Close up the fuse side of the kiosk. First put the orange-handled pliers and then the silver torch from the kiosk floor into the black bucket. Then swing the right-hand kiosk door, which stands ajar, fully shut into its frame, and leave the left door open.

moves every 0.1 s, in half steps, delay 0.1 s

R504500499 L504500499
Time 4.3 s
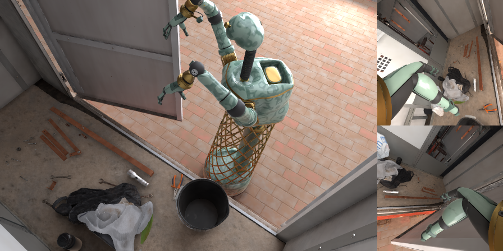C559 R485723511500600500401500483081t513490603i518589604m503590605e533721542 L483731424500600500599500517081t513510603i518411604m503411605e547718404

R504504499 L504504499
R504510499e497510497 L504512499e496512501
R504520499e496522495 L504522499e495524504
R504530499e496532495 L504530499e495534504
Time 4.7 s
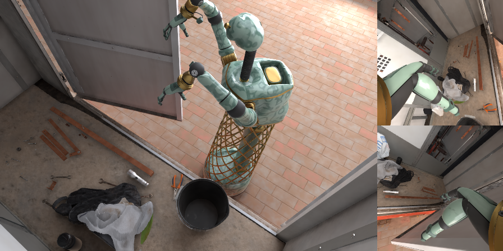C559 R486725511500600500401500483081t513490603i518589604m503590605e533722542 L483733424500600500599500517081t513510603i518411604m503411605e547719403

R503540497e497538499 L504540499e496540500
R503548497e498544505 L504548499e498544494
R504550499e496546506 L504550499e498544494
R504544499e496542501 L504544499e496542500
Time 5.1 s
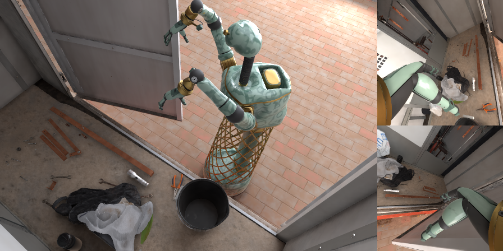C559 R485736511500600500401500483081t513490603i518589604m503590605e533733543 L483744424500600500599500517081t513510603i518411604m503411605e547730402

R504538499e497540497 L504538499e496540501
R504538499e497540497 L504540499e496540501
R504540499e497540499 L504542499e496542501
R502538499e497540497 L504538499e495542504
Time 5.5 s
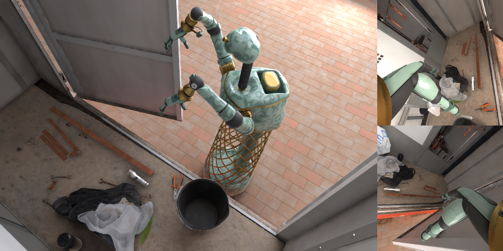C559 R486744511500600500401500483081t513490603i518589604m503590605e533739544 L483752424500600500599500517081t513510603i518411604m503411605e547736402

R502540499e497540497 L504538499e494542502
R504538499e497540497 L502538499e495542504
R504538499e497540497 L502540499e496540501
R504538499e497538497 L504538499e496540501
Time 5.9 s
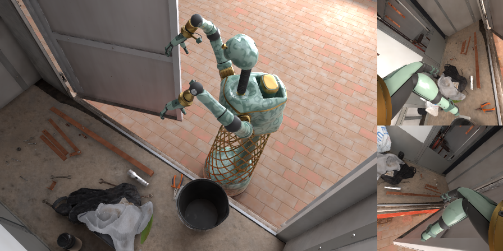C559 R485753511500600500401500483081t513490603i518589604m503590605e533748543 L483761424500600500599500517081t513510603i518411604m503411605e547745402

R504538499e497540497 L504538499e496540501
R504540499e497540497 L504540499e496540501
R502540499e497540497 L504540499e496542501
R502540499e497540497 L504540499e496542501
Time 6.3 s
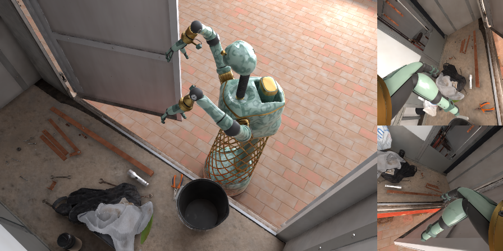C559 R485762511500600500401500483081t513490603i518589604m503590605e533757543 L483770424500600500599500517081t513510603i518411604m503411605e547754402

R504540499e497540497 L504540499e496542501
R504540499e497540497 L504540499e496542501
R504538499e497540497 L503540497e496542501
R504536499e496538495 L501538497e495540504
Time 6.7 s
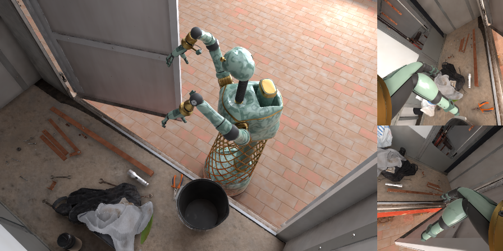C559 R486772511500600500401500483081t513490603i518589604m503590605e533768543 L483780424500600500599500517081t513510603i518411604m503411605e547766402

R504532499e497536491 L502532499e495538508
R502522499e498528488 L504522500e493532509
R504510499e497514492 L504512500e494518507
L504504499
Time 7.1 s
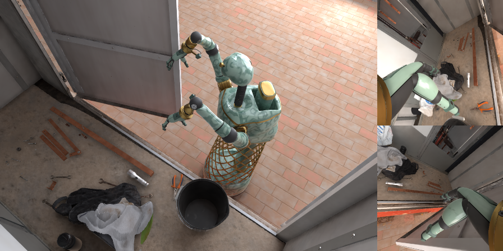C559 R485777511500600500401500483081t513490603i518589604m503590605e533774542 L483785424500600500599500517081t513510603i518411604m503411605e546771404

hold
hold
R501502497
Lt500499500i500501500m500501500
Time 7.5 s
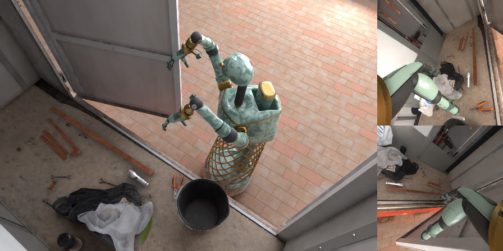C559 R486777511500600500401500483081t513490603i518589604m503590605e533774542 L483785424500600500599500517081t513510603i518411604m503411605e547772404

L501514497t500495501i500505501m500505500
L500534496498502501500t500496501i500506501
L501558491496504501500t500495501i500505501m500505500
L501578487494504500500t500495501m500501500
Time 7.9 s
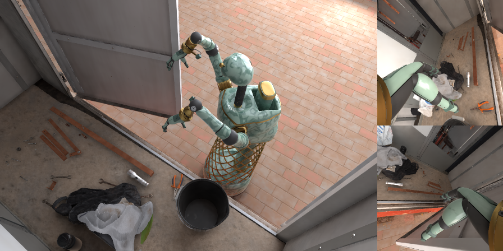C559 R485777511500600500401500483081t513490603i518589604m503590605e533774542 L483790423500600499599500516078t513506604i518417605m504415605e547773401

L501592487494504500500t500487501i500507501m500503500
L500598487494506500500t500496501i500502500m500502500
L500600487494506500500t500490501i500507501m500505500
L500602487494506500500t500505499i500497499m500501500
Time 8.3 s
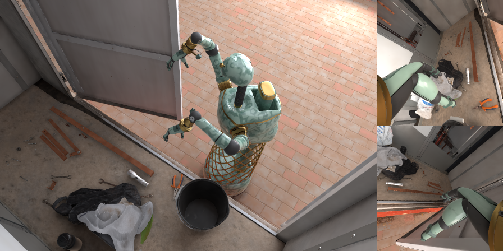C559 R486777510500600500401500483081t513490603i518589604m503590605e533774542 L482810420499600494599501512066t513498606i518421606m504418605e549778392

L500600489492506501500
L500600489492506501500
L500600487494506500500
L500602487494506500500
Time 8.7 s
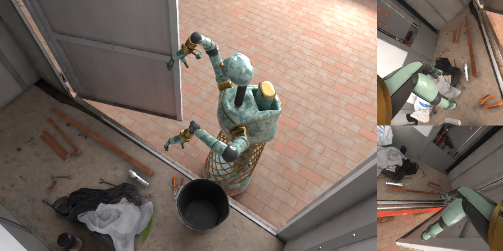C559 R486777510500600500401500483081t513490603i518589604m503590605e533774542 L482833417499599488600502507071t513502605i518419605m504419605e547783386

L500602487492506501500t500501500
L500600487492504501500
R503500501 L500600487494504500500
L500600487494506500500
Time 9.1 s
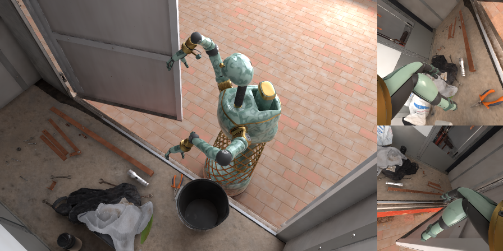C559 R485777511500600500401500483081t513490603i518589604m503590605e533774542 L481859414498598482600503503072t513503605i518419605m504419605e539792384

L500600487492506503500
L498600488492506503500e461564499
L498600488492506501500e463570503
L498598488492506501500e467570508
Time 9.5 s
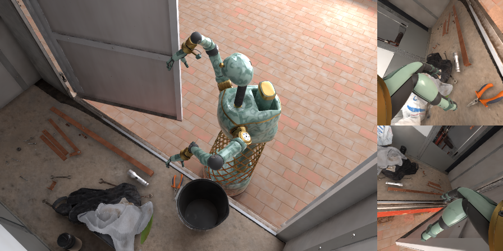C559 R485777511500600500401500483081t513490603i518589604m503590605e533774542 L480882411497597476600503498072t513503605i518419605m504419605e531806384

L500598487492506503500
L500600487492506503500
L500600489494506500500
L500600489494506500500
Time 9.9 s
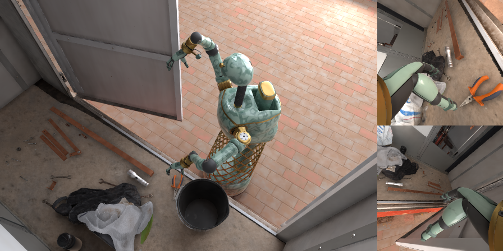C559 R485777511500600500401500483081t513490603i518589604m503590605e533774542 L480901409495596471600504494072t513503605i518419605m504419605e526818386

L499596492494504502500
L499588492494504502500e497576527
L502572493496504501500e504564522
L502552495e503548520
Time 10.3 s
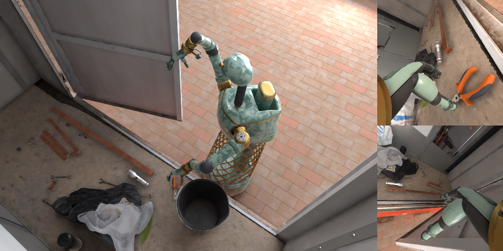C559 R485777511500600500401500483081t513490603i518589604m503590605e533774542 L479924406493594467599504490072t513503605i518419605m504419605e524837393

L502530499499502503500e503528514
hold
L502500499
hold
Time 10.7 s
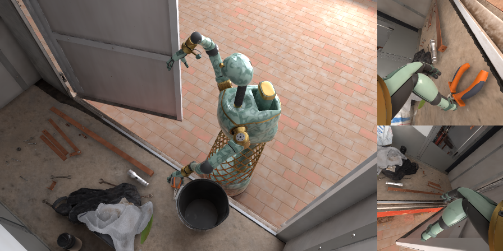C559 R486777511500600500401500483081t513490603i518589604m503590605e533774542 L479928406492594467599505489072t513503605i518419605m504419605e525841394

hold
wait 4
L504518500
L507536502
L504538500
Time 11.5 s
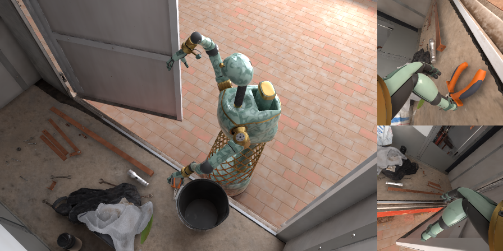C559 R486777511500600500401500483081t513490603i518589604m503590605e533774542 L480932406492594467599505489072t513503605i518419605m504419605e525844396

L503536501
L503532501
L503524501
L502514499
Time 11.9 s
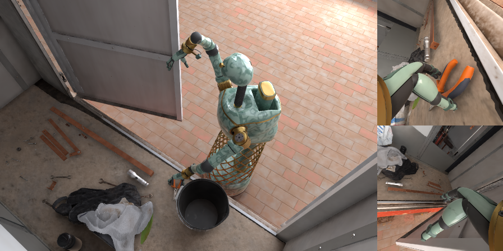C559 R485777511500600500401500483081t513490603i518589604m503590605e533774542 L480939406492594467599505489072t513503605i518419605m504419605e526850400

L502504499
hold
L503502497500500500500
Lt501496500i500505500m500504500
Lt501495500i500506500m500505500
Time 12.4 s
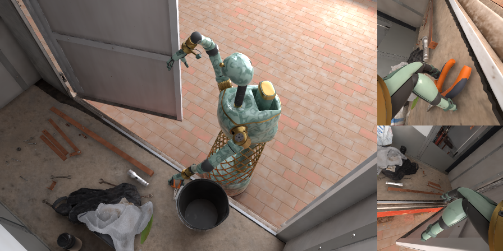C559 R485777511500600500401500483081t513490603i518589604m503590605e533774542 L480939407492594466599504489072t512503604i518419605m504419605e526851401

Li500506500m500505500
Lt501493500i500506500m500505500
Li500506500m500505500
Lt501493500i500506500m500505500
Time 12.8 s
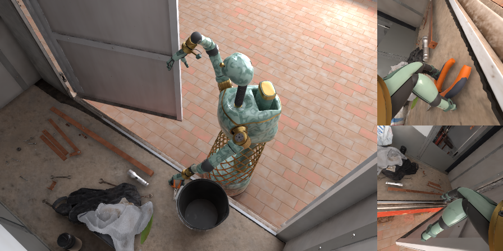C559 R486777511500600500401500483081t513490603i518589604m503590605e533774542 L480939406493594466599504489062t512501604i518427605m504425605e526851401

Lt501493500i500501500m500505500
Lt501493500m500505500
Lt501493501m500505500
Lt501493501m500505500
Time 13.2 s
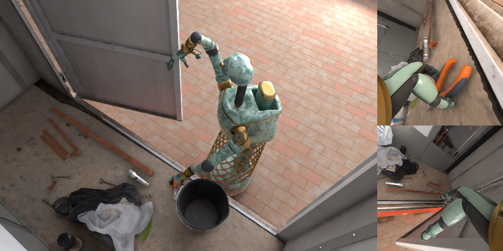C559 R485777511500600500401500483081t513490603i518589604m503590605e533774542 L480939406492594466599504489054t511496604i518428605m504431605e526851401

Lm499500500
L502502499m500499500
Lt502499500m500501500
Lt502493500i500505500m500504499
Lt503487500i500509500m500506499
Lt503481499i500511500m500506499
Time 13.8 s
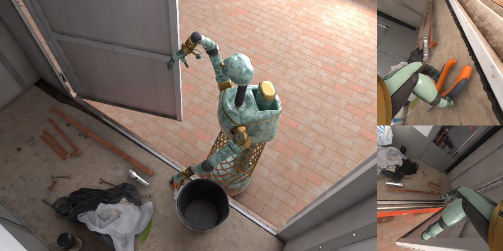C559 R485777511500600500401500483081t513490603i518589604m503590605e533774542 L480939406493594466599504489049t511494604i518431605m503434605e526851401

hold
Lt503482498i500510499m500506499
Lt503482498
Lm500507499
hold
L502498499
L501480502
L500458504
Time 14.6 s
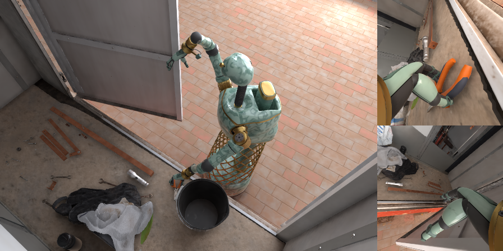C559 R485777511500600500401500483081t513490603i518589604m503590605e533774542 L480939407492594467599504489047t512493604i518431605m503434606e526849400

L496438508500498500500
L495426508500494500500e487444475
L495416508502490499500t500482498e489440476
L495408508501486497500e490434480
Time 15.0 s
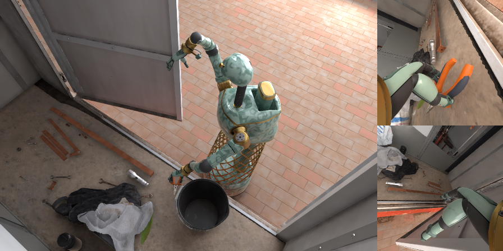C559 R485777511500600500401500483081t513490603i518589604m503590605e533774542 L479927408493594467600504491047t512493604i518431605m503435606e524840396

L493402509501482497500e490430489
L493400509503478497500
L493398509503476497500
L493396509503476497500
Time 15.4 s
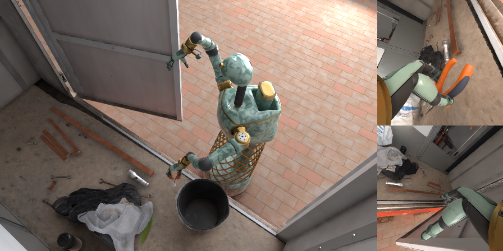C559 R485777511500600500401500483081t513490603i518589604m503590605e533774542 L477903410500595468600502507047t512493604i518431605m503435606e522820392

L493396509503474497500
L494398507503474497500t499483498e508442504
L501400497503472497500e513452500
L510406486505468496500
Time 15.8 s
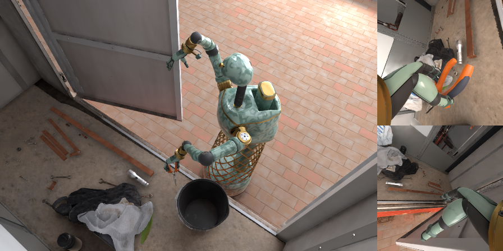C559 R485777511500600500401500483081t513490603i518589604m503590605e533774542 L476880412509595471596499527047t511493604i518431605m503435606e524806392

L521420471505466496500
L530436459507466495500
L537456446509466495500
L546472434509466495500
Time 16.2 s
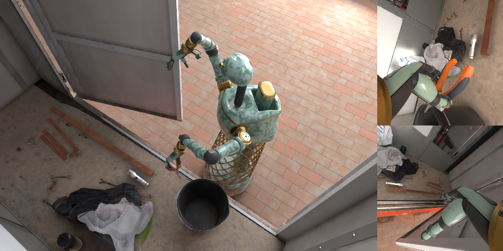C559 R485777511500600500401500483081t513490603i518589604m503590605e533774542 L480865407517596478588495547047t510492604i518431605m503435606e529799389

L554486427508466493500
L558494421508466493500
L560500416507466495500
L562502415509464495500
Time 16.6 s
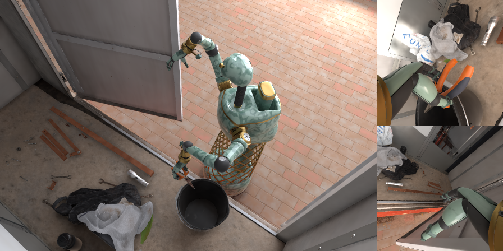C559 R485777510500600500401500483081t513490603i518589604m503590605e533774542 L493861389527596493570486570047t510492604i518431605m503434606e545800376

L562502415509464495500
L561502418506466493500
L558502421506468493500
L553500429507472495500
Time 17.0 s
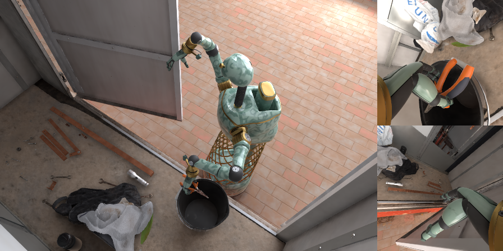C559 R486777510500600500401500483081t513490603i518589604m503590605e533774542 L505861373530595506552478583047t510492604i518431605m503434606e556805370

L542500446505478496500
L529500464500484496500
L516500481499492498500
Lt502483498m501506498
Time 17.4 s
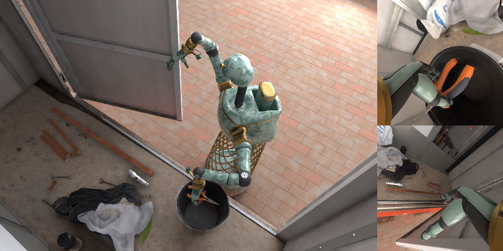C559 R486777510500600500401500483081t513490603i518589604m503590605e533774542 L514861361531594516536473589047t510492604i518431605m503434606e566811367

hold
hold
hold
hold
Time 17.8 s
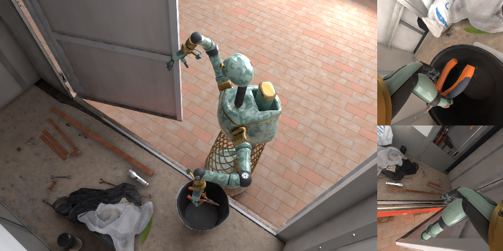C559 R485777510500600500401500483081t513490603i518589604m503590605e533774542 L514861361531594516536473589047t511492604i518431605m504434605e566811367

hold
hold
hold
L503520501504498500500
L503546501509496501500
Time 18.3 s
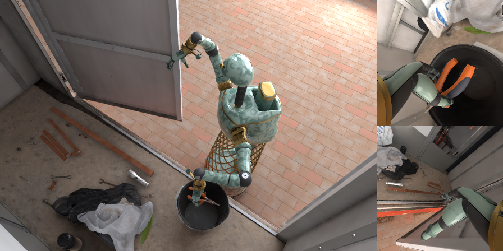C559 R486777510500600500401500483081t513490603i518589604m503590605e533774542 L514863361531593518535472589047t511492604i518431605m504434605e566811367

L502570499513494501500
L501586497517494505500
L503596497519494506500
L503602497521492505500
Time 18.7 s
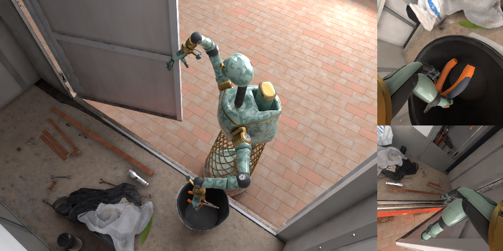C559 R486777510500600500401500483081t513490603i518589604m503590605e533774542 L514879360529591529532463587047t511492604i518431605m504434605e565814367

L503604497521492505500
L501604497521494505500
L501602497519492506500
L501600497519492506500
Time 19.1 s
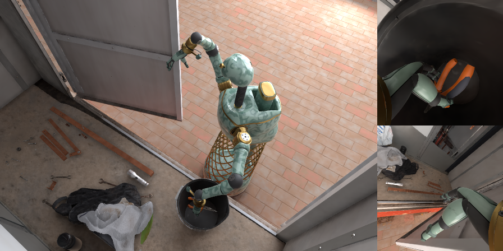C559 R486777510500600500401500483081t513490603i518589604m503590605e533774542 L514903360524586545529449581047t511492604i518431605m504434605e556818368

L502588499517494505500
L502574499512496504500
L500558500
L501546502503498501500
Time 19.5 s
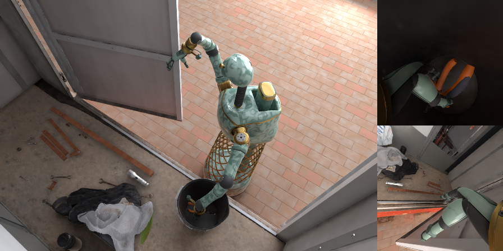C559 R486777510500600500401500483081t513490603i518589604m503590605e533774542 L514923359520581556527441576047t511492604i518431605m504434605e546835373

L503538503
L503532503
L503516501
L503502501
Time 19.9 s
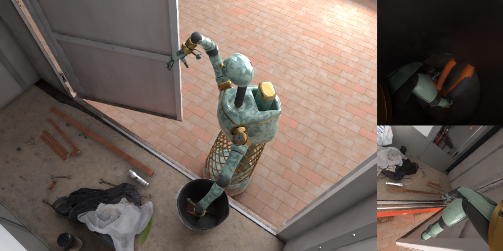C559 R486777510500600500401500483081t513490603i518589604m503590605e533774542 L514930359520580557526440576047t511492604i518431605m504434605e544842377

hold
hold
hold
L501496504
hold
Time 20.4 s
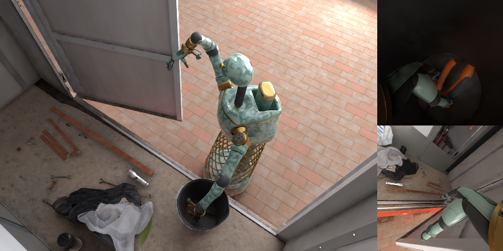C559 R486777510500600500401500483081t513490603i518589604m503590605e533774542 L514930359520580556526440576047t511492604i518431605m504434605e544843377

L501496504
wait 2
Lt501488499i499508499m500505499
L501494504t500496500i500503500m500502500
L501492504t500501500i500499500m500499500
L503490501t500502500i500498500m500498500
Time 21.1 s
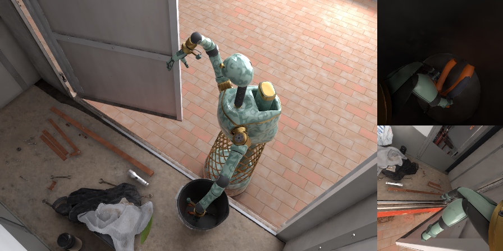C559 R486777510500600500401500483081t513490603i518589604m503590605e533774542 L514930360520580556526440576048t511493604i518430605m504434605e544842377

L503472501t500503500i500497500m500496500
L503450501502500499500t500507500i500494500m500491500
L504426500504500499500t501505500m500491500
L505408502506502498500m500494500
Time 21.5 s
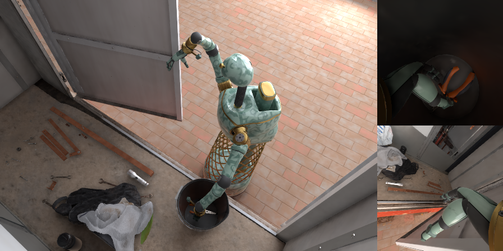C559 R486777510500600500401500483081t513490603i518589604m503590605e533774542 L514924359520580557526440576055t511496604i518427606m504429605e546836374

L507396502506502498500
L506392500508500497500t501500500
L504390500508500497500
L505390502506502498500
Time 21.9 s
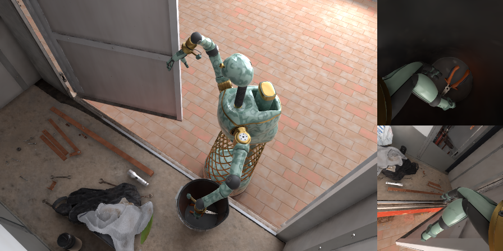C559 R486777510500600500401500483081t513490603i518589604m503590605e533774542 L515899359521577560526436572063t512499604i518424605m504423605e558820367

L503390503506502498500
L500390504506502498500
L489394510504502500500
L473398519502502506500
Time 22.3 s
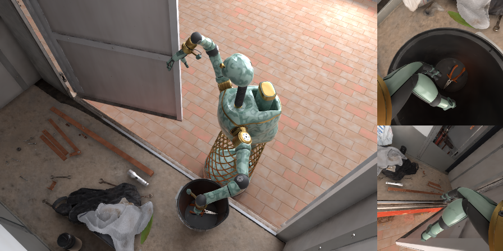C559 R486777510500600500401500483081t513490603i518589604m503590605e533774542 L515875359522575563527434570063t512499604i518423605m504423605e564816367

L454410530498500511500
L437424543493500515500
L426440549489502521500
L419454551488502524500
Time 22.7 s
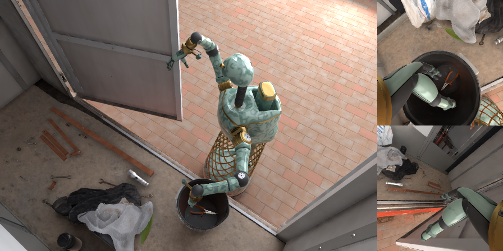C559 R486777510500600500401500483081t513490603i518589604m503590605e533774542 L505859365516578560532438572063t512499604i518423605m504423605e561811368

L416462555488500526500
L416464555488500526500
L416464555486502526500
L416466555487502528500
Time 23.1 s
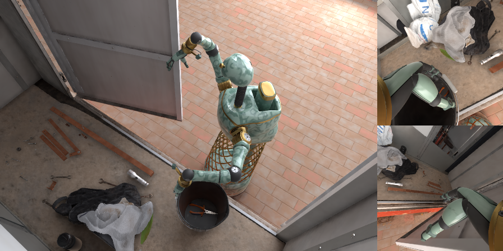C559 R485777510500600500401500483081t513490603i518589604m503590605e533774542 L483849377500586551544455578063t512499604i518423605m504423605e549803373

L416472555490500529500
L413476554490500529500
L411482554490502531500e445500535
L411488554489502534500
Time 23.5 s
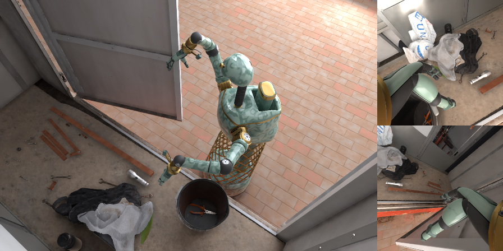C559 R486777510500600500401500483081t513490603i518589604m503590605e533774542 L465843387484589544551470580063t512499604i518423605m504423605e541799379

L411494554492502535500
L411498554492504535500
L411500552492504535500
L412502552492504537500
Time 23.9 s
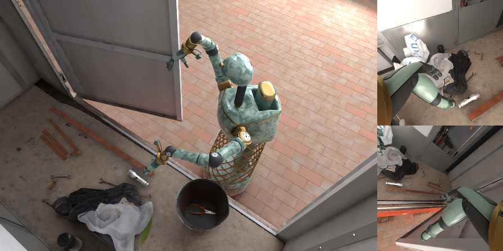C559 R485777511500600500401500483081t513490603i518589604m503590605e533774542 L441841400461584537559492580063t512499604i518423605m504423605e526802391

L418502550492504535500
L425502545493502533500
L442502534495502525500
L462502523496502518500
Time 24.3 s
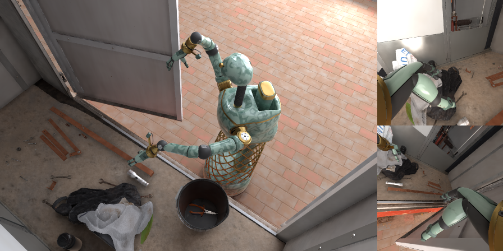C559 R485777511500600500401500483081t513490603i518589604m503590605e533774542 L422842411443574535561511578063t512499604i518423605m504423605e517809405

L484502508
hold
L508500497
hold
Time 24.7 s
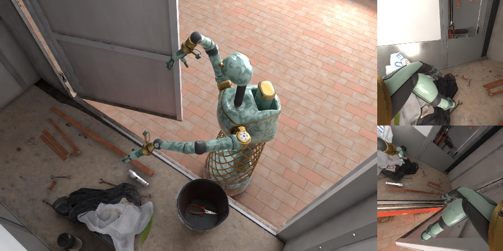C559 R485777511500600500401500483081t513490603i518589604m503590605e533774542 L418842413439571534561515578063t512499604i518423605m504423605e515812409

hold
R502504499 L506504500
R502512499e496512495 L508512499e498518505
R504520499e495520493 L508518499e499526503
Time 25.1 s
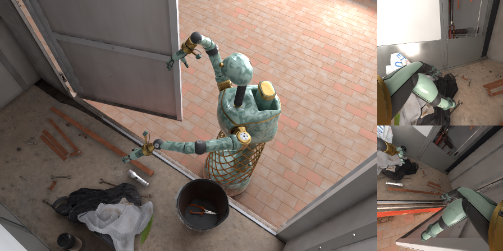C559 R485777511500600500401500483081t513490603i518589604m503590605e533775542 L418842413439571534561515578063t512499604i518423605m504423605e515813409

R503524497e495526493 L508524499e499532503
R503530497e494532496 L508532499e498538505
R504540499e495540498 L508540499e498544505
R504546499e496544501 L506544500e498548505
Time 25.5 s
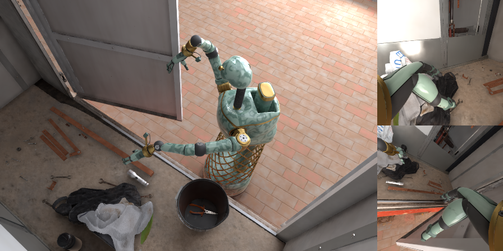C559 R485783511500600500401500483081t513490603i518589604m503590605e533780542 L418848413439571534561515578063t512499604i518423605m504423605e515818409

R504550499e496546506 L506550500e497550503
R504548499e495544504 L508548499e499548503
R502540499e495542498 L508540499e499544503
R504536499e496540495 L508536499e498544505
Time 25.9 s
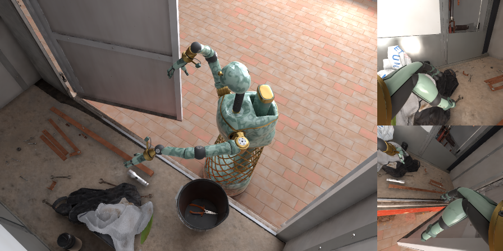C559 R485794511500600500401500483081t513490603i518589604m503590605e533790544 L418859413439571534561515578063t512499604i518423605m504423605e515828409

R504542499e495542498 L506540500e498548505
R504544499e496542500 L506542500e498548505
R502540499e496540495 L506540500e499544503
R503538497e496540495 L508540499e499544503
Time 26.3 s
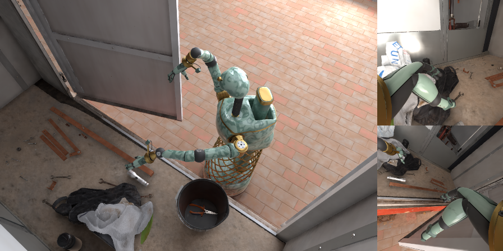C559 R486803511500600500401500483081t513490603i518589604m503590605e533799544 L418868413439571534561515578063t512499604i518423605m504423605e515837409

R503538497e494540496 L508538499e499544503
R504540499e495540498 L506540500e497546503
R504540499e495540498 L506540500e498546505
R502538499e496540495 L506538500e499544503
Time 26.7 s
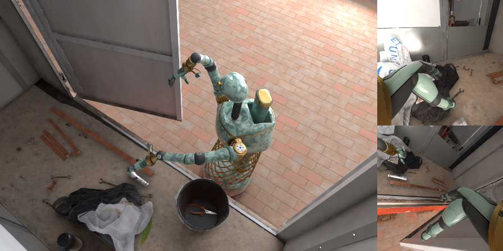C559 R486813511500600500401500483081t513490603i518589604m503590605e533810544 L418878413439571534561515578063t512499604i518423605m504423605e515848409

R502542499e497540497 L506540500e499546503
R504540499e495542498 L506540498e499546503
R504538499e494540496 L506538498e499544503
R501540497e497540497 L506540500e499544503
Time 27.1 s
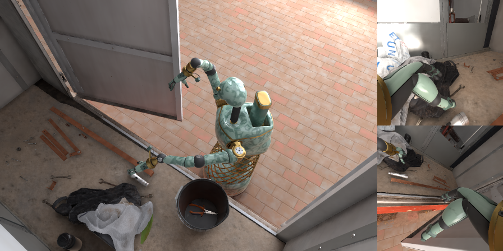C559 R486822511500600500401500483081t513490603i518589604m503590605e533819544 L418887413438571534561515578063t512499604i518423605m504423605e515857409

R501540497e497540497 L506540500e499544503
R504538499e496540495 L506538500e499542503
R504540499e497542497 L506538500e499544503
R504540499e495542498 L506540500e499546503
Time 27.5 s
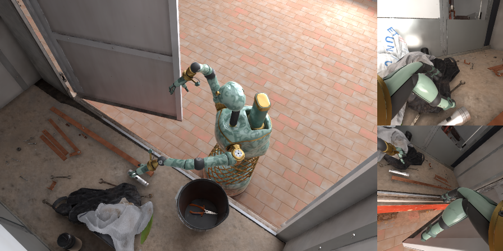C559 R486829511500600500401500483081t513490603i518589604m503590605e533826543 L418894413438571534561515578063t512499604i518423605m504423605e515864409

R502540499e495542498 L506542500e499546503
R502540499e497540497 L506540500e499544503
R502540499e497540497 L506540500e499544503
R504540499e495540498 L506540500e499546503
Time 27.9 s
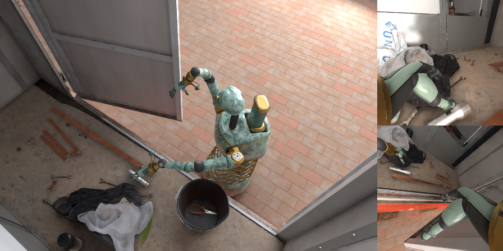C559 R486840511500600500401500483081t513490603i518589604m503590605e533837543 L418905413438571534561515578063t512499604i518423605m504423605e515875409

R504540499e496540500 L506540498e499546503
R502538499e497538497 L506536498e500542504
R501540497e497540497 L504540500e498544505
R503538497e497540497 L504540500e500544504
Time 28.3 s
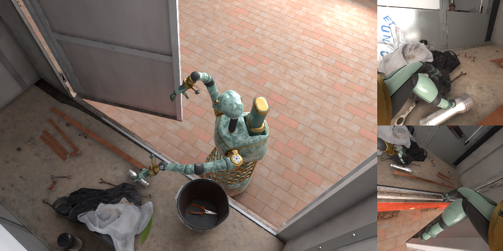C559 R486849511500600500401500483081t513490603i518589604m503590605e533846543 L418913413438571534561516578063t512499604i518423605m504423605e515884409

R502538499e497540497 L506538500e499542503
R502536499e495538493 L506534500e499542503
R502530499e496536489 L506530500e499542503
R504522499e497528491 L504522500e499532503
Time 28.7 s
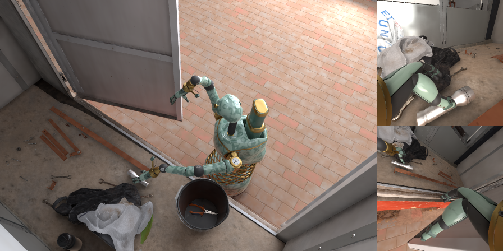C559 R486856511500600500401500483081t513490603i518589604m503590605e533853543 L418921413439571534561515578063t512499604i518423605m504423605e515891409

R504514499e496516495 L504514499e499522503
Re495508498
L506504500
hold
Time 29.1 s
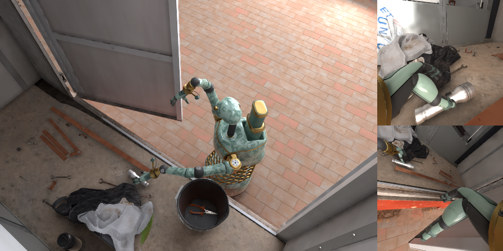C559 R486859511500600500401500483081t513490603i518589604m503590605e533857542 L418924413438571534561515578063t512499604i518423605m504423605e515895409

hold
L506522500500498500500t500498500i500501500m500502500
L508542499501496502500t500495500i500504500m500505500
L508546499t500495500
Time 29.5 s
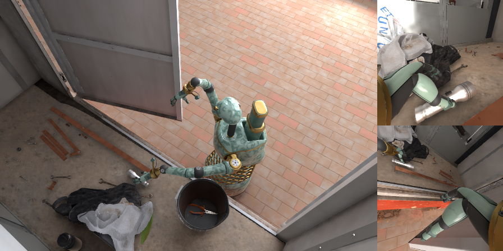C559 R486859511500600500401500483081t513490603i518589604m503590605e533857542 L418927413438571533560516579061t512498604i518424605m504424605e515896408

L508540499t500495500i500504500m500505500
L506534500t500495500i500504500m500504500
L504528500t500498500i500501500m500501500
L505518502t501493500i500504500m500502500
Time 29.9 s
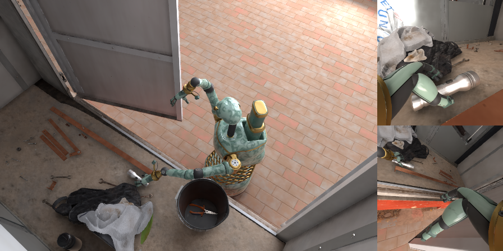C559 R486859511500600500401500483081t513490603i518589604m503590605e533857542 L419935413437571533559516579051t512492604i518429605m504430605e515899408

Lt500498500i500501500m500501500
Lt500492500i500506500m500504500
Lt500502500i500501500m500501500
hold
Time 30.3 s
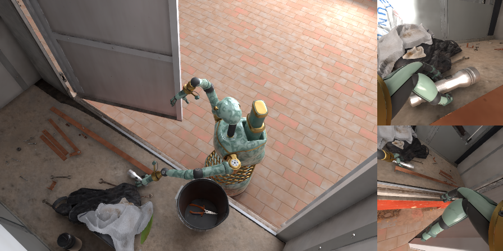C559 R486859511500600500401500483081t513490603i518589604m503590605e533857542 L419937413437571533559516579044t513488604i518432606m504432605e514900409

Lt500504500i500498500m500499500
L506500498
L507502495
L507502495
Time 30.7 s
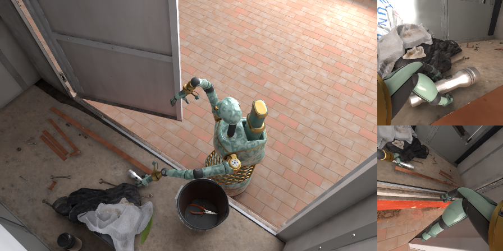C559 R486859511500600500401500483081t513490603i518589604m503590605e533857542 L419937413437571533559516579046t513490604i518432606m504432605e514900408

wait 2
Lt500499500i500501500m500501500
Lt500495500i500505500m500505500
hold
Lt500495500i500505500m500505500
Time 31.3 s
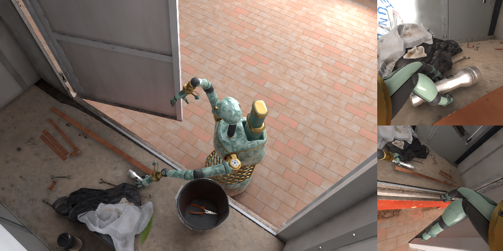C559 R486859511500600500401500483081t513490603i518589604m503590605e533857542 L419938413437571533559516579041t513488605i518434606m504435605e515900408

Lt500496500i500506500m500505500
Lt500496500i500506500m500505500
Lt500496500i500506500m500505500
Lt500496500i500506500m500505500
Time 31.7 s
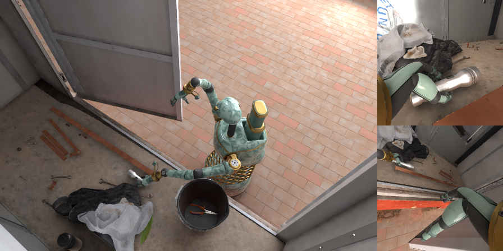C559 R486859511500600500401500483081t513490603i518589604m503590605e533857542 L419938413437571533559516579030t513483605i518441606m504441605e515900408

Lt500496500i500501500m500505500
Lt499500500m500505500
Lm500505500
Lt501491498i500508498m500502499
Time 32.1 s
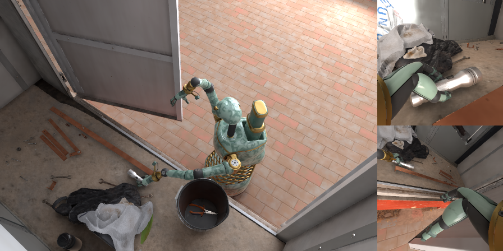C559 R486859511500600500401500483081t513490603i518589604m503590605e533857542 L419938413437571533559516579026t513482605i518442606m504446606e515900408

Lt502477493i499516495m500506497
Lt504466486i499522492m500509495
Lt504465485i499522491m500510495
Li499523491m500511495
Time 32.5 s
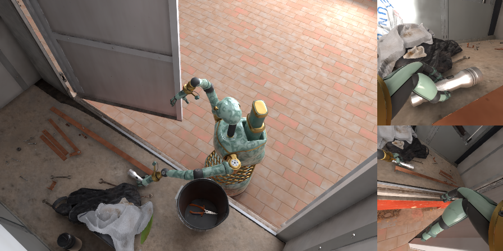C559 R486859511500600500401500483081t513490603i518589604m503590605e533857542 L419938413437571533559516579021t512479604i519444605m503447605e515900408

hold
hold
Lt507468486i489522491
hold
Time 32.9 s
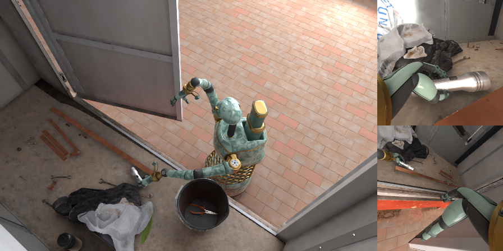C559 R486859511500600500401500483081t513490603i518589604m503590605e533857542 L419938413437570533559516579018t510478604i529447605m503448605e515900408

R502496499 L507496502t508468486i490523490
R501484497e497484499 L506484500e500486504
R501468497e498466501 L504468499t508469487i495527488m502512494e498470505
R504456499e497456499 L506454498e498462505
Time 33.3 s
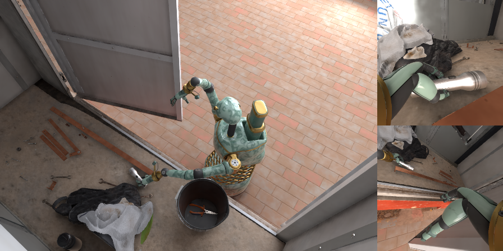C559 R485858511500600500401500483081t513490603i518589604m503590605e533855542 L419936413437571533559516579019t511477604i521444606m502447605e515898408

R504448499e496454489 L506446500e499456503
R502450499e496456489 L506446500t507468486m502508496e499458503
R502458499e494460496 L506456500e499464503
R504462499e496462500 L506460500e500466504
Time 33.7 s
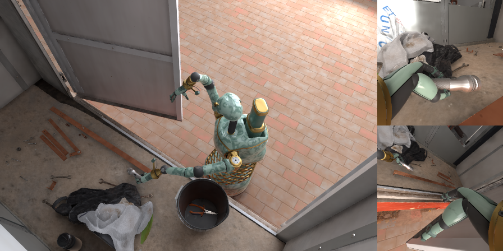C559 R485847511500600500401500483081t513490603i518589604m503590605e533845540 L419925413437571533559516579018t514478604i521444606m503449604e515888408

R502462499e496462500 L506460500e498466505
R502460499e495460498 L506458500e498466505
R504462499e496462500 L506460500e498468505
R504472499e496468508 L506470500e498474505
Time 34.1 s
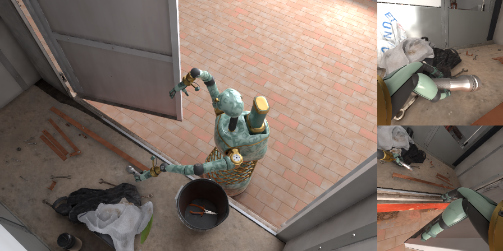C559 R485837511500600500401500483081t513490603i518589604m503590605e533834541 L419915413438571533559516579019t514478604i521444606m504449604e515877408

R502486499e495480510 L506486500e496488508
Le498500505
Re497502497 Li496528487m500507497e500506504
hold
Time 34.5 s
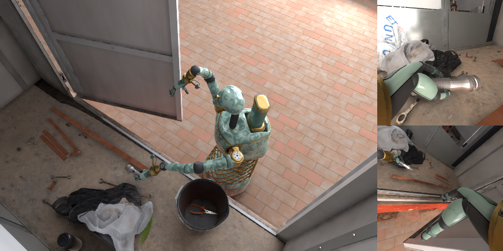C559 R485834511500600500401500483081t513490603i518589604m503590605e533832542 L419913413438571533559516579019t514478604i521444606m504449604e515875408

hold
L518478496499492498500t504468486i499527488
L531456491499484496500
L544440481500478496500
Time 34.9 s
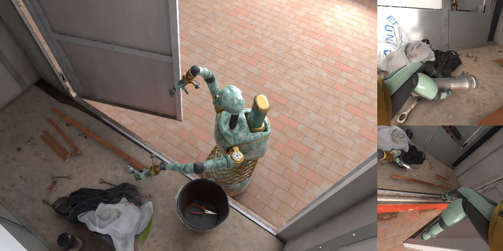C559 R485834511500600500401500483081t513490603i518589604m503590605e533832542 L421910412437572530556515581018t517478604i516443606m503451604e516869405

L557430475500474494500t500469486i502525489m501504498
L562422471499472492500
L563420468499470492500
L563418468499468492500t499470486
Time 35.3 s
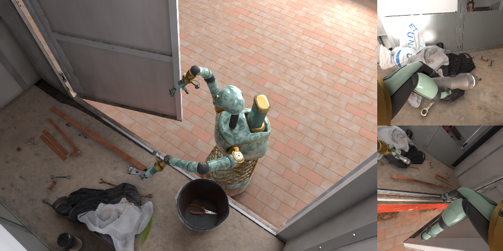C559 R485834511500600500401500483081t513490603i518589604m503590605e533832542 L432894406436575517539513591017t517477604i514444605m503451604e523855400

L562418471499468492500
L562418471499468492500
L561418469501468491500
L561418469501468491500t499470486m501504498
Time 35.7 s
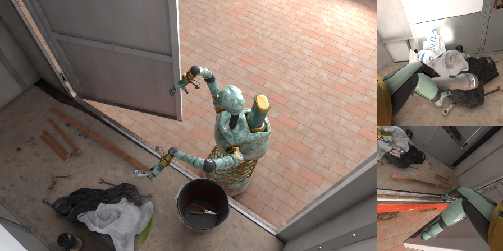C559 R485834511500600500401500483081t513490603i518589604m503590605e533832542 L446876399438579501517512598017t515477604i514444605m503451604e530844400

L563420468499468492500
L565426467499466492500
L568432466501464491500
L568442466504466492500
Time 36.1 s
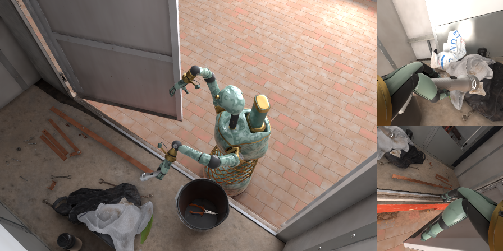C559 R485834511500600500401500483081t513490603i518589604m503590605e533832542 L460859391445583486493512599017t512477604i515445605m504450604e535837403

L570454464505466492500
L569464462507464491500
L570472464508464493500e514486510
L570482464507464495500e520482508
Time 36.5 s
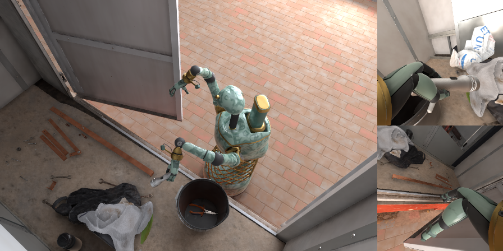C559 R485834510500600500401500483081t513490603i518589604m503590605e533832542 L475850383456587477468509594017t511477604i515445605m504450604e539834404

L569486462509464495500e521484505
L571492461511466494500e520488501
L570498464509466495500e521490499
L570500464509464495500e519490499
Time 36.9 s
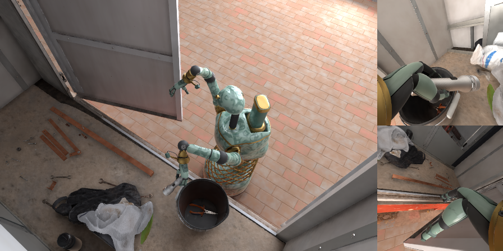C559 R485834510500600500401500483081t513490603i518589604m503590605e533832542 L491848375466590473444504583017t511477604i515445605m504450604e545830404

R503500501 L569498462511464494500e517494500
L569498462509466497500e514494497
L568500464509466497500e513494501
L566500465509468495500e508494505
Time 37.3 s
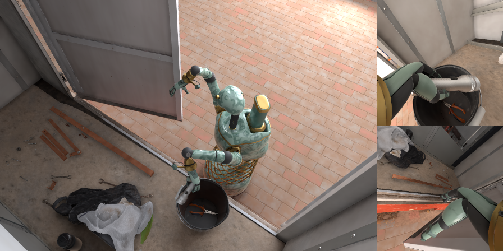C559 R486834510500600500401500483081t513490603i518589604m503590605e533832542 L506848366477593472424500565017t511477604i515445605m504450604e550828403

L559498470507472495500e502498506
L545498477505478496500t504469486i502525489m500504499e497500503
L530498484503484497500e494500502
L517498494502492499500e494500502
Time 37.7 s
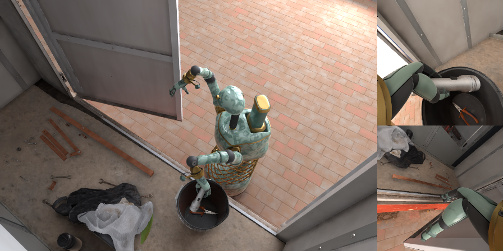C559 R486834510500600500401500483081t513490603i518589604m503590605e533831542 L517848360485595474413500549017t511477604i516445605m504450604e551827404

L506498500500498500500
hold
hold
L503500503
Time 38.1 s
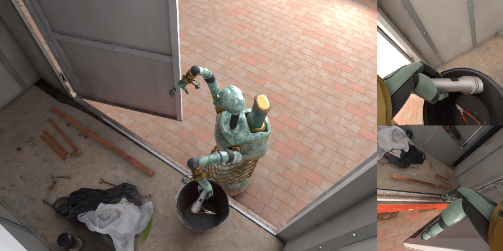C559 R486834510500600500401500483081t513490603i518589604m503590605e533832542 L519848359486596474412500547017t508477603i518445605m504449605e551827404

L503504503t509469487m500506498
L503520501501498502500
L502544499502494506500e510496503
L502570499504490511500e512494508
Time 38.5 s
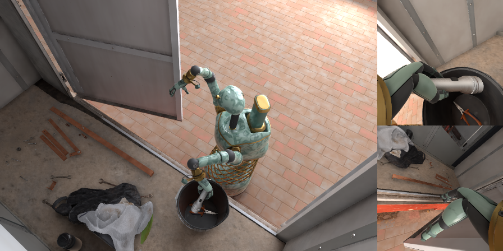C559 R486834510500600500401500483081t513490603i518589604m503590605e533832542 L519850359486596474411499546017t509477604i518445605m504450605e552827404

L503586501507488514500e515496499
L504596500508488516500e513500484
L504602499508486516500t508469486m500504498
L502604499507486514500
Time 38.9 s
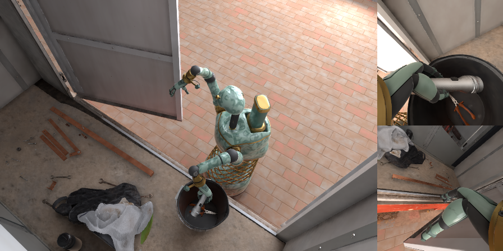C559 R486834510500600500401500483081t513490603i518589604m503590605e533832542 L518872359477595478408487537017t510477604i518445605m504450605e557826402

L502604499507486514500
L502602499508486516500
L503598501507488514500
L503586501505490513500t508468486
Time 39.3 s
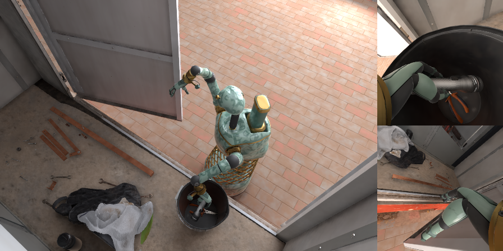C559 R486834510500600500401500483081t513490603i518589604m503590605e533832542 L518896358469593480407474526017t511477604i518445605m504450605e556830395

L503572501504492511500e480518482
L503556501502494506500
L503544501
L503538501501500502500
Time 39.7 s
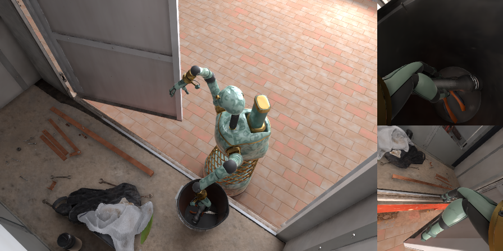C559 R486834510500600500401500483081t513490603i518589604m503590605e533832542 L518910358465592481407468520017t512477604i518445605m504450605e553833392

L503532501
L501516502
L501504504
hold
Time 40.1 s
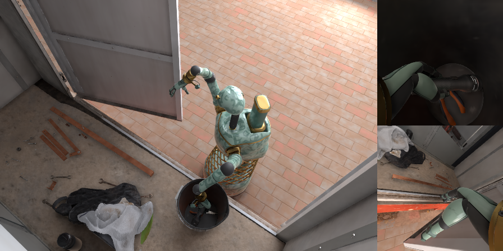C559 R486834510500600500401500483081t513490603i518589604m503590605e533832542 L518917358464591482407468520017t512477604i518445605m504450604e550836390

hold
hold
Lt508469485
L499496503
hold
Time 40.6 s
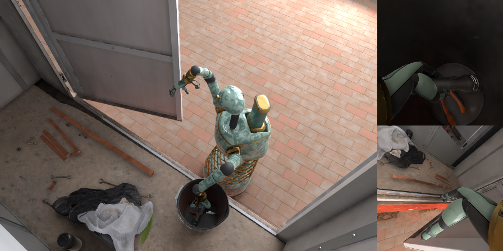C559 R486834510500600500401500483081t513490603i518589604m503590605e533832542 L518917358464591482408468520017t513477604i518445605m504451604e550836390

L499496503
Lt504470486i499527488
hold
hold
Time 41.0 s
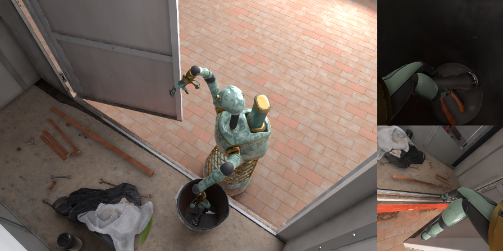C559 R486834510500600500401500483081t513490603i518589604m503590605e533832542 L517917358464591482408467520016t516476604i517444605m504451604e550836390

Rt500507501i500493501m500492500 L503498501t501483494i500516495m500501499
R503502503t500512501i500488501m500488500 L503496501t500498500i500502500m500501500
R509506507492504503500t500512501i500487501m500488500 Lt500501500i500499500m500499500
R516510515486506503500t500512500i500489500m500488500 L503492501t500502500i500498500m500497500
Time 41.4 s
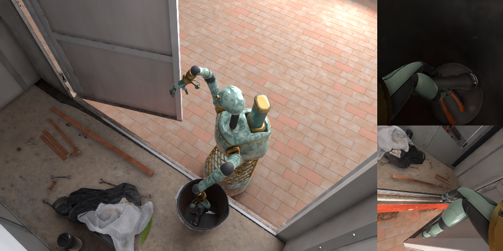C559 R486834510500600499401500484069t513498605i518579606m503581605e534832544 L517917358464591482408467520019t516478604i518442606m504451604e550835390

R525514523478510504500t500511500i500489500m500488500 L503474503499504496500t500503500i500497500m500496500
R531520527472512504500t500512500i500490500m500488500 L501454502498510494500t500506499i500495499m500490500
R535524530467514504500t500512500i500489500m500488500e504554558 L501434502497516491500t498510500i500490499m500486500
R536524529467514504500t500511500i500488500m500488500e499562554 L501420502495520487500t498507500i500492499
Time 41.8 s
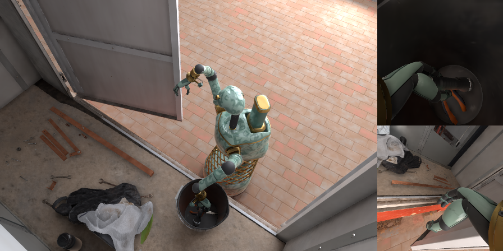C559 R490837514497599484401495491045t513510605i518568606m503568605e537838552 L518911358465592482408470523027t516481604i518438606m504446604e552834391

R535524530467514504500t500510500i500487500m500488500e503564548 L500410500495520487500t498504501i500498500m500493501
R535524530468514505500t500510500i500493500m500495500e505564543 L500404500494522485500
R536524529468516505500t500504500i500494500m500494500e509564537 L500402500496524484500t499500500
R535526532467516504500t500504500e514564531 L500402500496524484500
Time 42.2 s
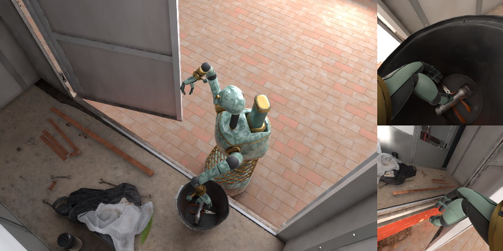C559 R499843521488590457401490506018t513524605i518554606m503555606e538856566 L518889359474595484411482541042t514488605i518433605m504434605e557828398

R532526535467514504500t500503499i500496499m500498499e517570528 L501402502496524484500
R530526540467514504500t501511497i500493497m500497498 L497404503494524483500
R526526548469514503500t500502500i500500499m500499500 L488418509492522479500
R519526557470514505500i500502501 L480434514493522475500
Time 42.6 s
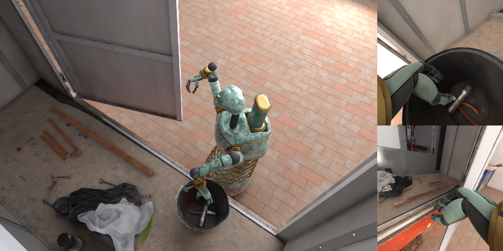C559 R505849529479575437403490520006t513530603i518547604m503551604e544872571 L517867359483597485418495557042t513488604i518433605m504434605e555826403

R508526574470514505500e546570509 L469452520492520473500
R497524589472512504500e543560501 L465466526492518473500
R489522598475512503500 L464474528492518473500e442516539
R481522599478510504500 L464480528492518473500e441522541
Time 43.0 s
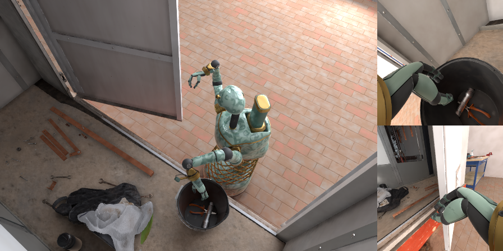C559 R505854546470558424405493532010t513528605i518551606m503551605e552886572 L511857365501598481428514568042t513488604i518433605m504434605e544828410

R466520587480510503500 L465484528490516474500
R452514571480510503500 L469486524492514477500
R439510544484510502500 L477490517496510482500
R429506516486508503500 L486494509498506488500
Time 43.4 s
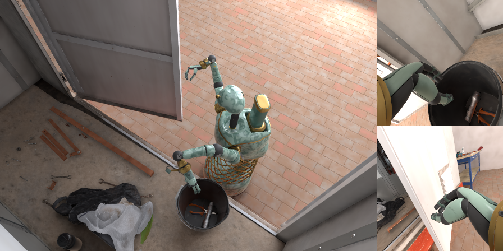C559 R498857563464545418408496539010t513528605i518551606m503551605e553888572 L504854370516595474440530574042t513488604i518433605m504434605e535833414

R425502498488506502500 L495498504498504494500
R426498491490506502500
R438498489492506503500 L504500499
R455498489494504502500
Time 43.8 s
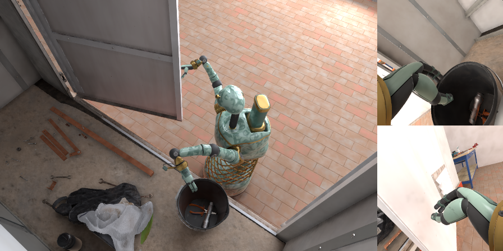C559 R480858565459536416410500544010t513528605i518551606m503551605e550885572 L502853372520594472444535575042t513488604i518433605m504434605e532835416

R476498492
hold
hold
hold
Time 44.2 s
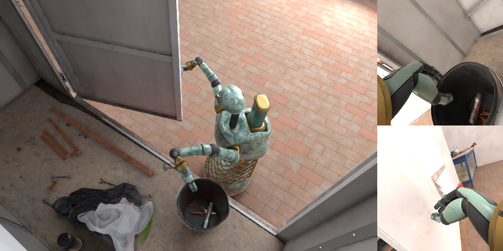C559 R475858564458534416411500545010t513528605i518551606m503551605e549884572 L502852372520594472444534575042t513488604i518433605m504434605e532835416

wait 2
R503498497 L505504496
hold
R503498497
hold
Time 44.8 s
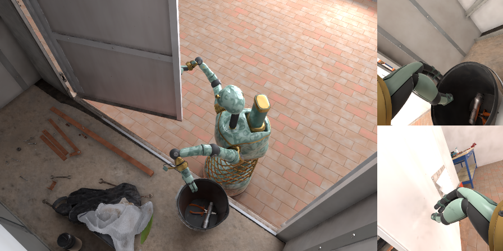C559 R475858563458534416411500545010t513528605i518551606m503551605e549884572 L502853371520594472444534575042t513488604i518433605m504434605e533835415

hold
R500498487
R497498475
R495498470
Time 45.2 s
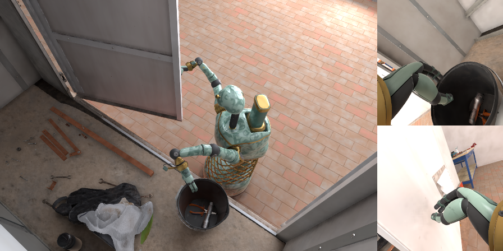C559 R475858561458534416411500545010t513528605i518551606m503551605e549884572 L502853371520594472444534575042t513488604i518433605m504434605e533835415

R495500470
R495500470
R494498466501502502500
R492498460501504502500
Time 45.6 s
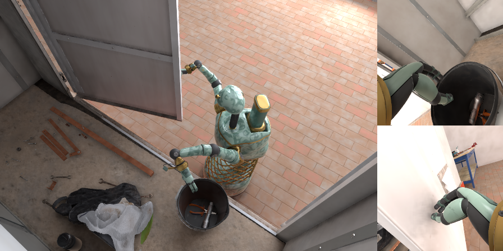C559 R473858555457534416411500545010t512528604i518551606m503551605e549885572 L502853371520594472444534575042t513488604i518433605m504434605e533835415

R488500451500506500500
R484500440500506500500
R481500432500508500500t502498501
R480500429500508500500
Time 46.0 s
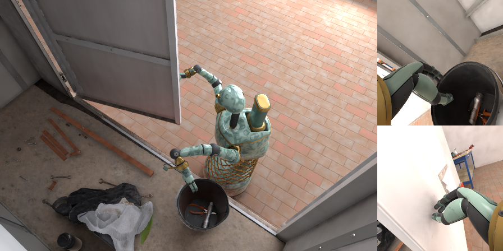C559 R470857543452534419414500550009t511529604i518551606m503551605e549884572 L503853371520594472444534575042t513488604i518433605m504434605e533835415

R480500429500510500500
R479498427500512500500t503498500
R476498424500510500500
R472498419500510500500
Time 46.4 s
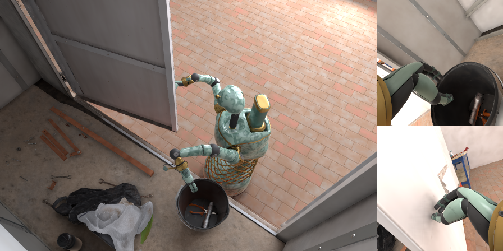C559 R464858528447534423418500557009t512529604i518551606m503551605e544878572 L502853371520594472444534575042t513488604i518433605m504434605e533835415

R471498417500512500500
R469498417498512501500t503497501
R468498420498510501500
R469498428500510500500t503496501e439454463
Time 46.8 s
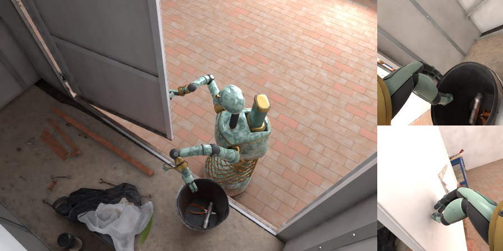C559 R458858512441534427422500563009t512529604i518551606m503551605e535869569 L502853371520594472444534575042t513488604i518433605m504434605e533835415

R470498436500510500500
R472498442498508501500
R475498450499508503500t501498501
R478498457501508502500
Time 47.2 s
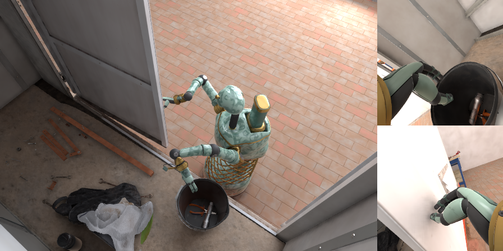C559 R450857497435534432427500569011t514527605i518551606m503551605e521858557 L502853371520594472444534575042t513488604i518433605m504434605e533834416

R479500461500506500500t500499501
R483500466500504500500
R486500473500504500500t499500500
R490500480
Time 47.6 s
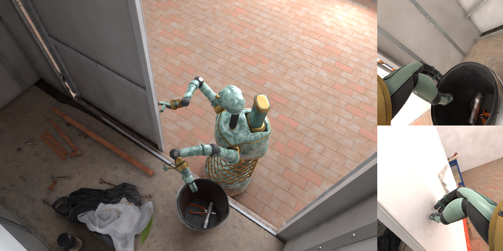C559 R446857490433534434430500571012t514526605i518551606m503551605e516855551 L502853371520594472444534575042t513488604i518433605m504434605e533834416

R494498483500502500500
R495498487t499501500
R494500489
R493500488501502502500t500501500
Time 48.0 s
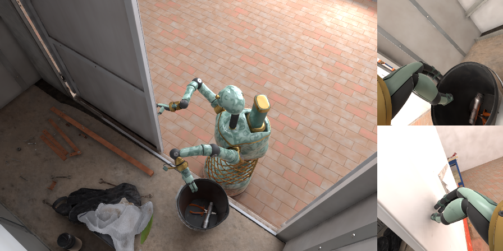C559 R444857487432534435431500572011t512528605i518551606m503551605e514853548 L502853371520594472444534575042t513488604i518433605m504434605e533834416

R493500486
R493500486500502500500t501500499
R493502486
Rt504499500
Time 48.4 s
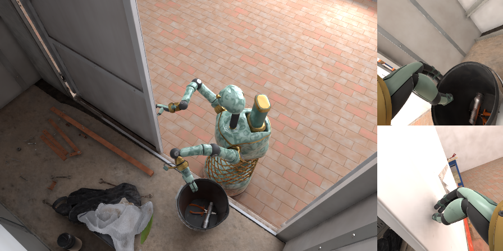C559 R444857486431534436432500573009t510529604i518551606m503551605e512852545 L503852372520594472444534575042t513488604i518433605m504434605e533835416

R491504488t505498501
hold
Rt506497502
R495504491t507492502i500505500m500505500
R505504507t508481501i500513500m500513500
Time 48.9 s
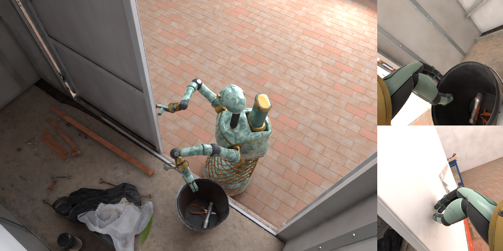C559 R444857486431534436432500573008t509530603i518551606m503551605e512852544 L503853372520594472444534575042t513488604i518433605m504434605e532835415

R519504527t509469500i500521500m500520500
R541500553t507459497i500525500m500523500 L503500501
R560496576t500468497i500525499m500523501
R563496583t497485498i500517498m500520499
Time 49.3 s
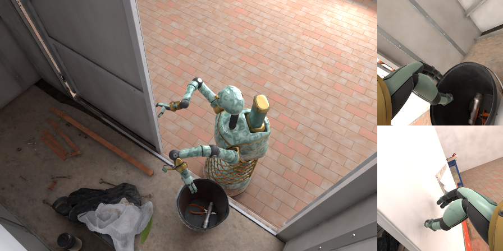C559 R449858493431534436432500573066t519496604i518575606m503574606e519856555 L502853370521594473444534575042t513488604i518433605m504434605e533834416

R556498577t496498500i500509498m500512499
R542502557t496503501
R528502536i500503499m500502500
R514500516
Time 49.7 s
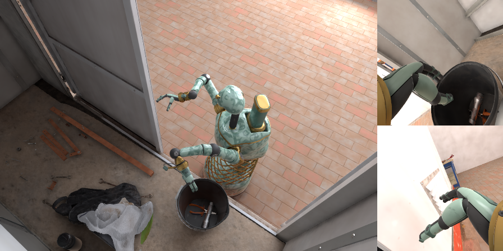C559 R459857508431533436432500573081t514488603i518586605m503589605e529862564 L502853372520594472444534575042t513488604i518433605m504434605e533834416

hold
hold
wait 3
R503498501
hold
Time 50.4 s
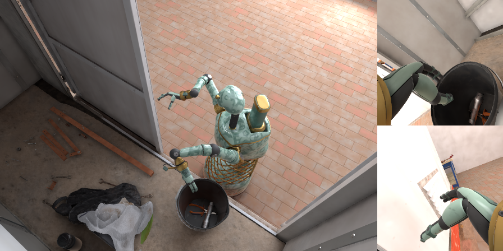C559 R460857510431534436432500573081t513489603i518589604m503590605e531864566 L502853371520594472444534575042t513488604i518433605m504434605e533834416

hold
Rt500501500
hold
hold
hold
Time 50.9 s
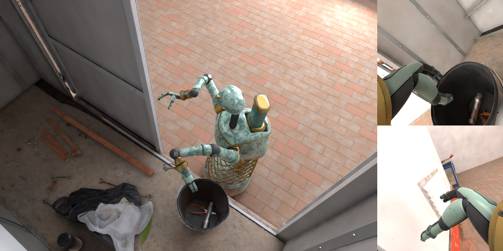C559 R460857510431534436432500573081t513490603i518589604m503590605e531864566 L502853371520594472444534575042t513488604i518433605m504434605e533834416

hold
hold
hold
hold
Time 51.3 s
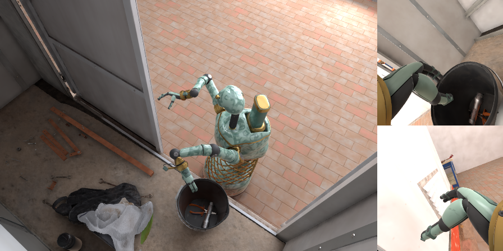C559 R460857510431534436432500573081t513490603i518589604m503590605e531864566 L502853371520594472444534575042t513488604i518433605m504434605e533834416

hold
hold
hold
hold
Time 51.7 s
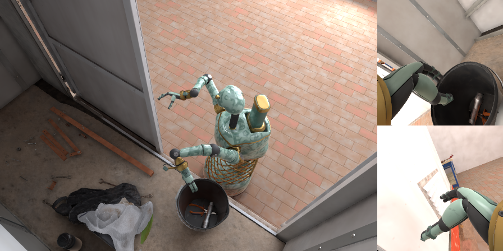C559 R460857510431534436432500573081t513490603i518589604m503590605e531864566 L502853371520594472444534575042t513488604i518433605m504434605e533834416

done
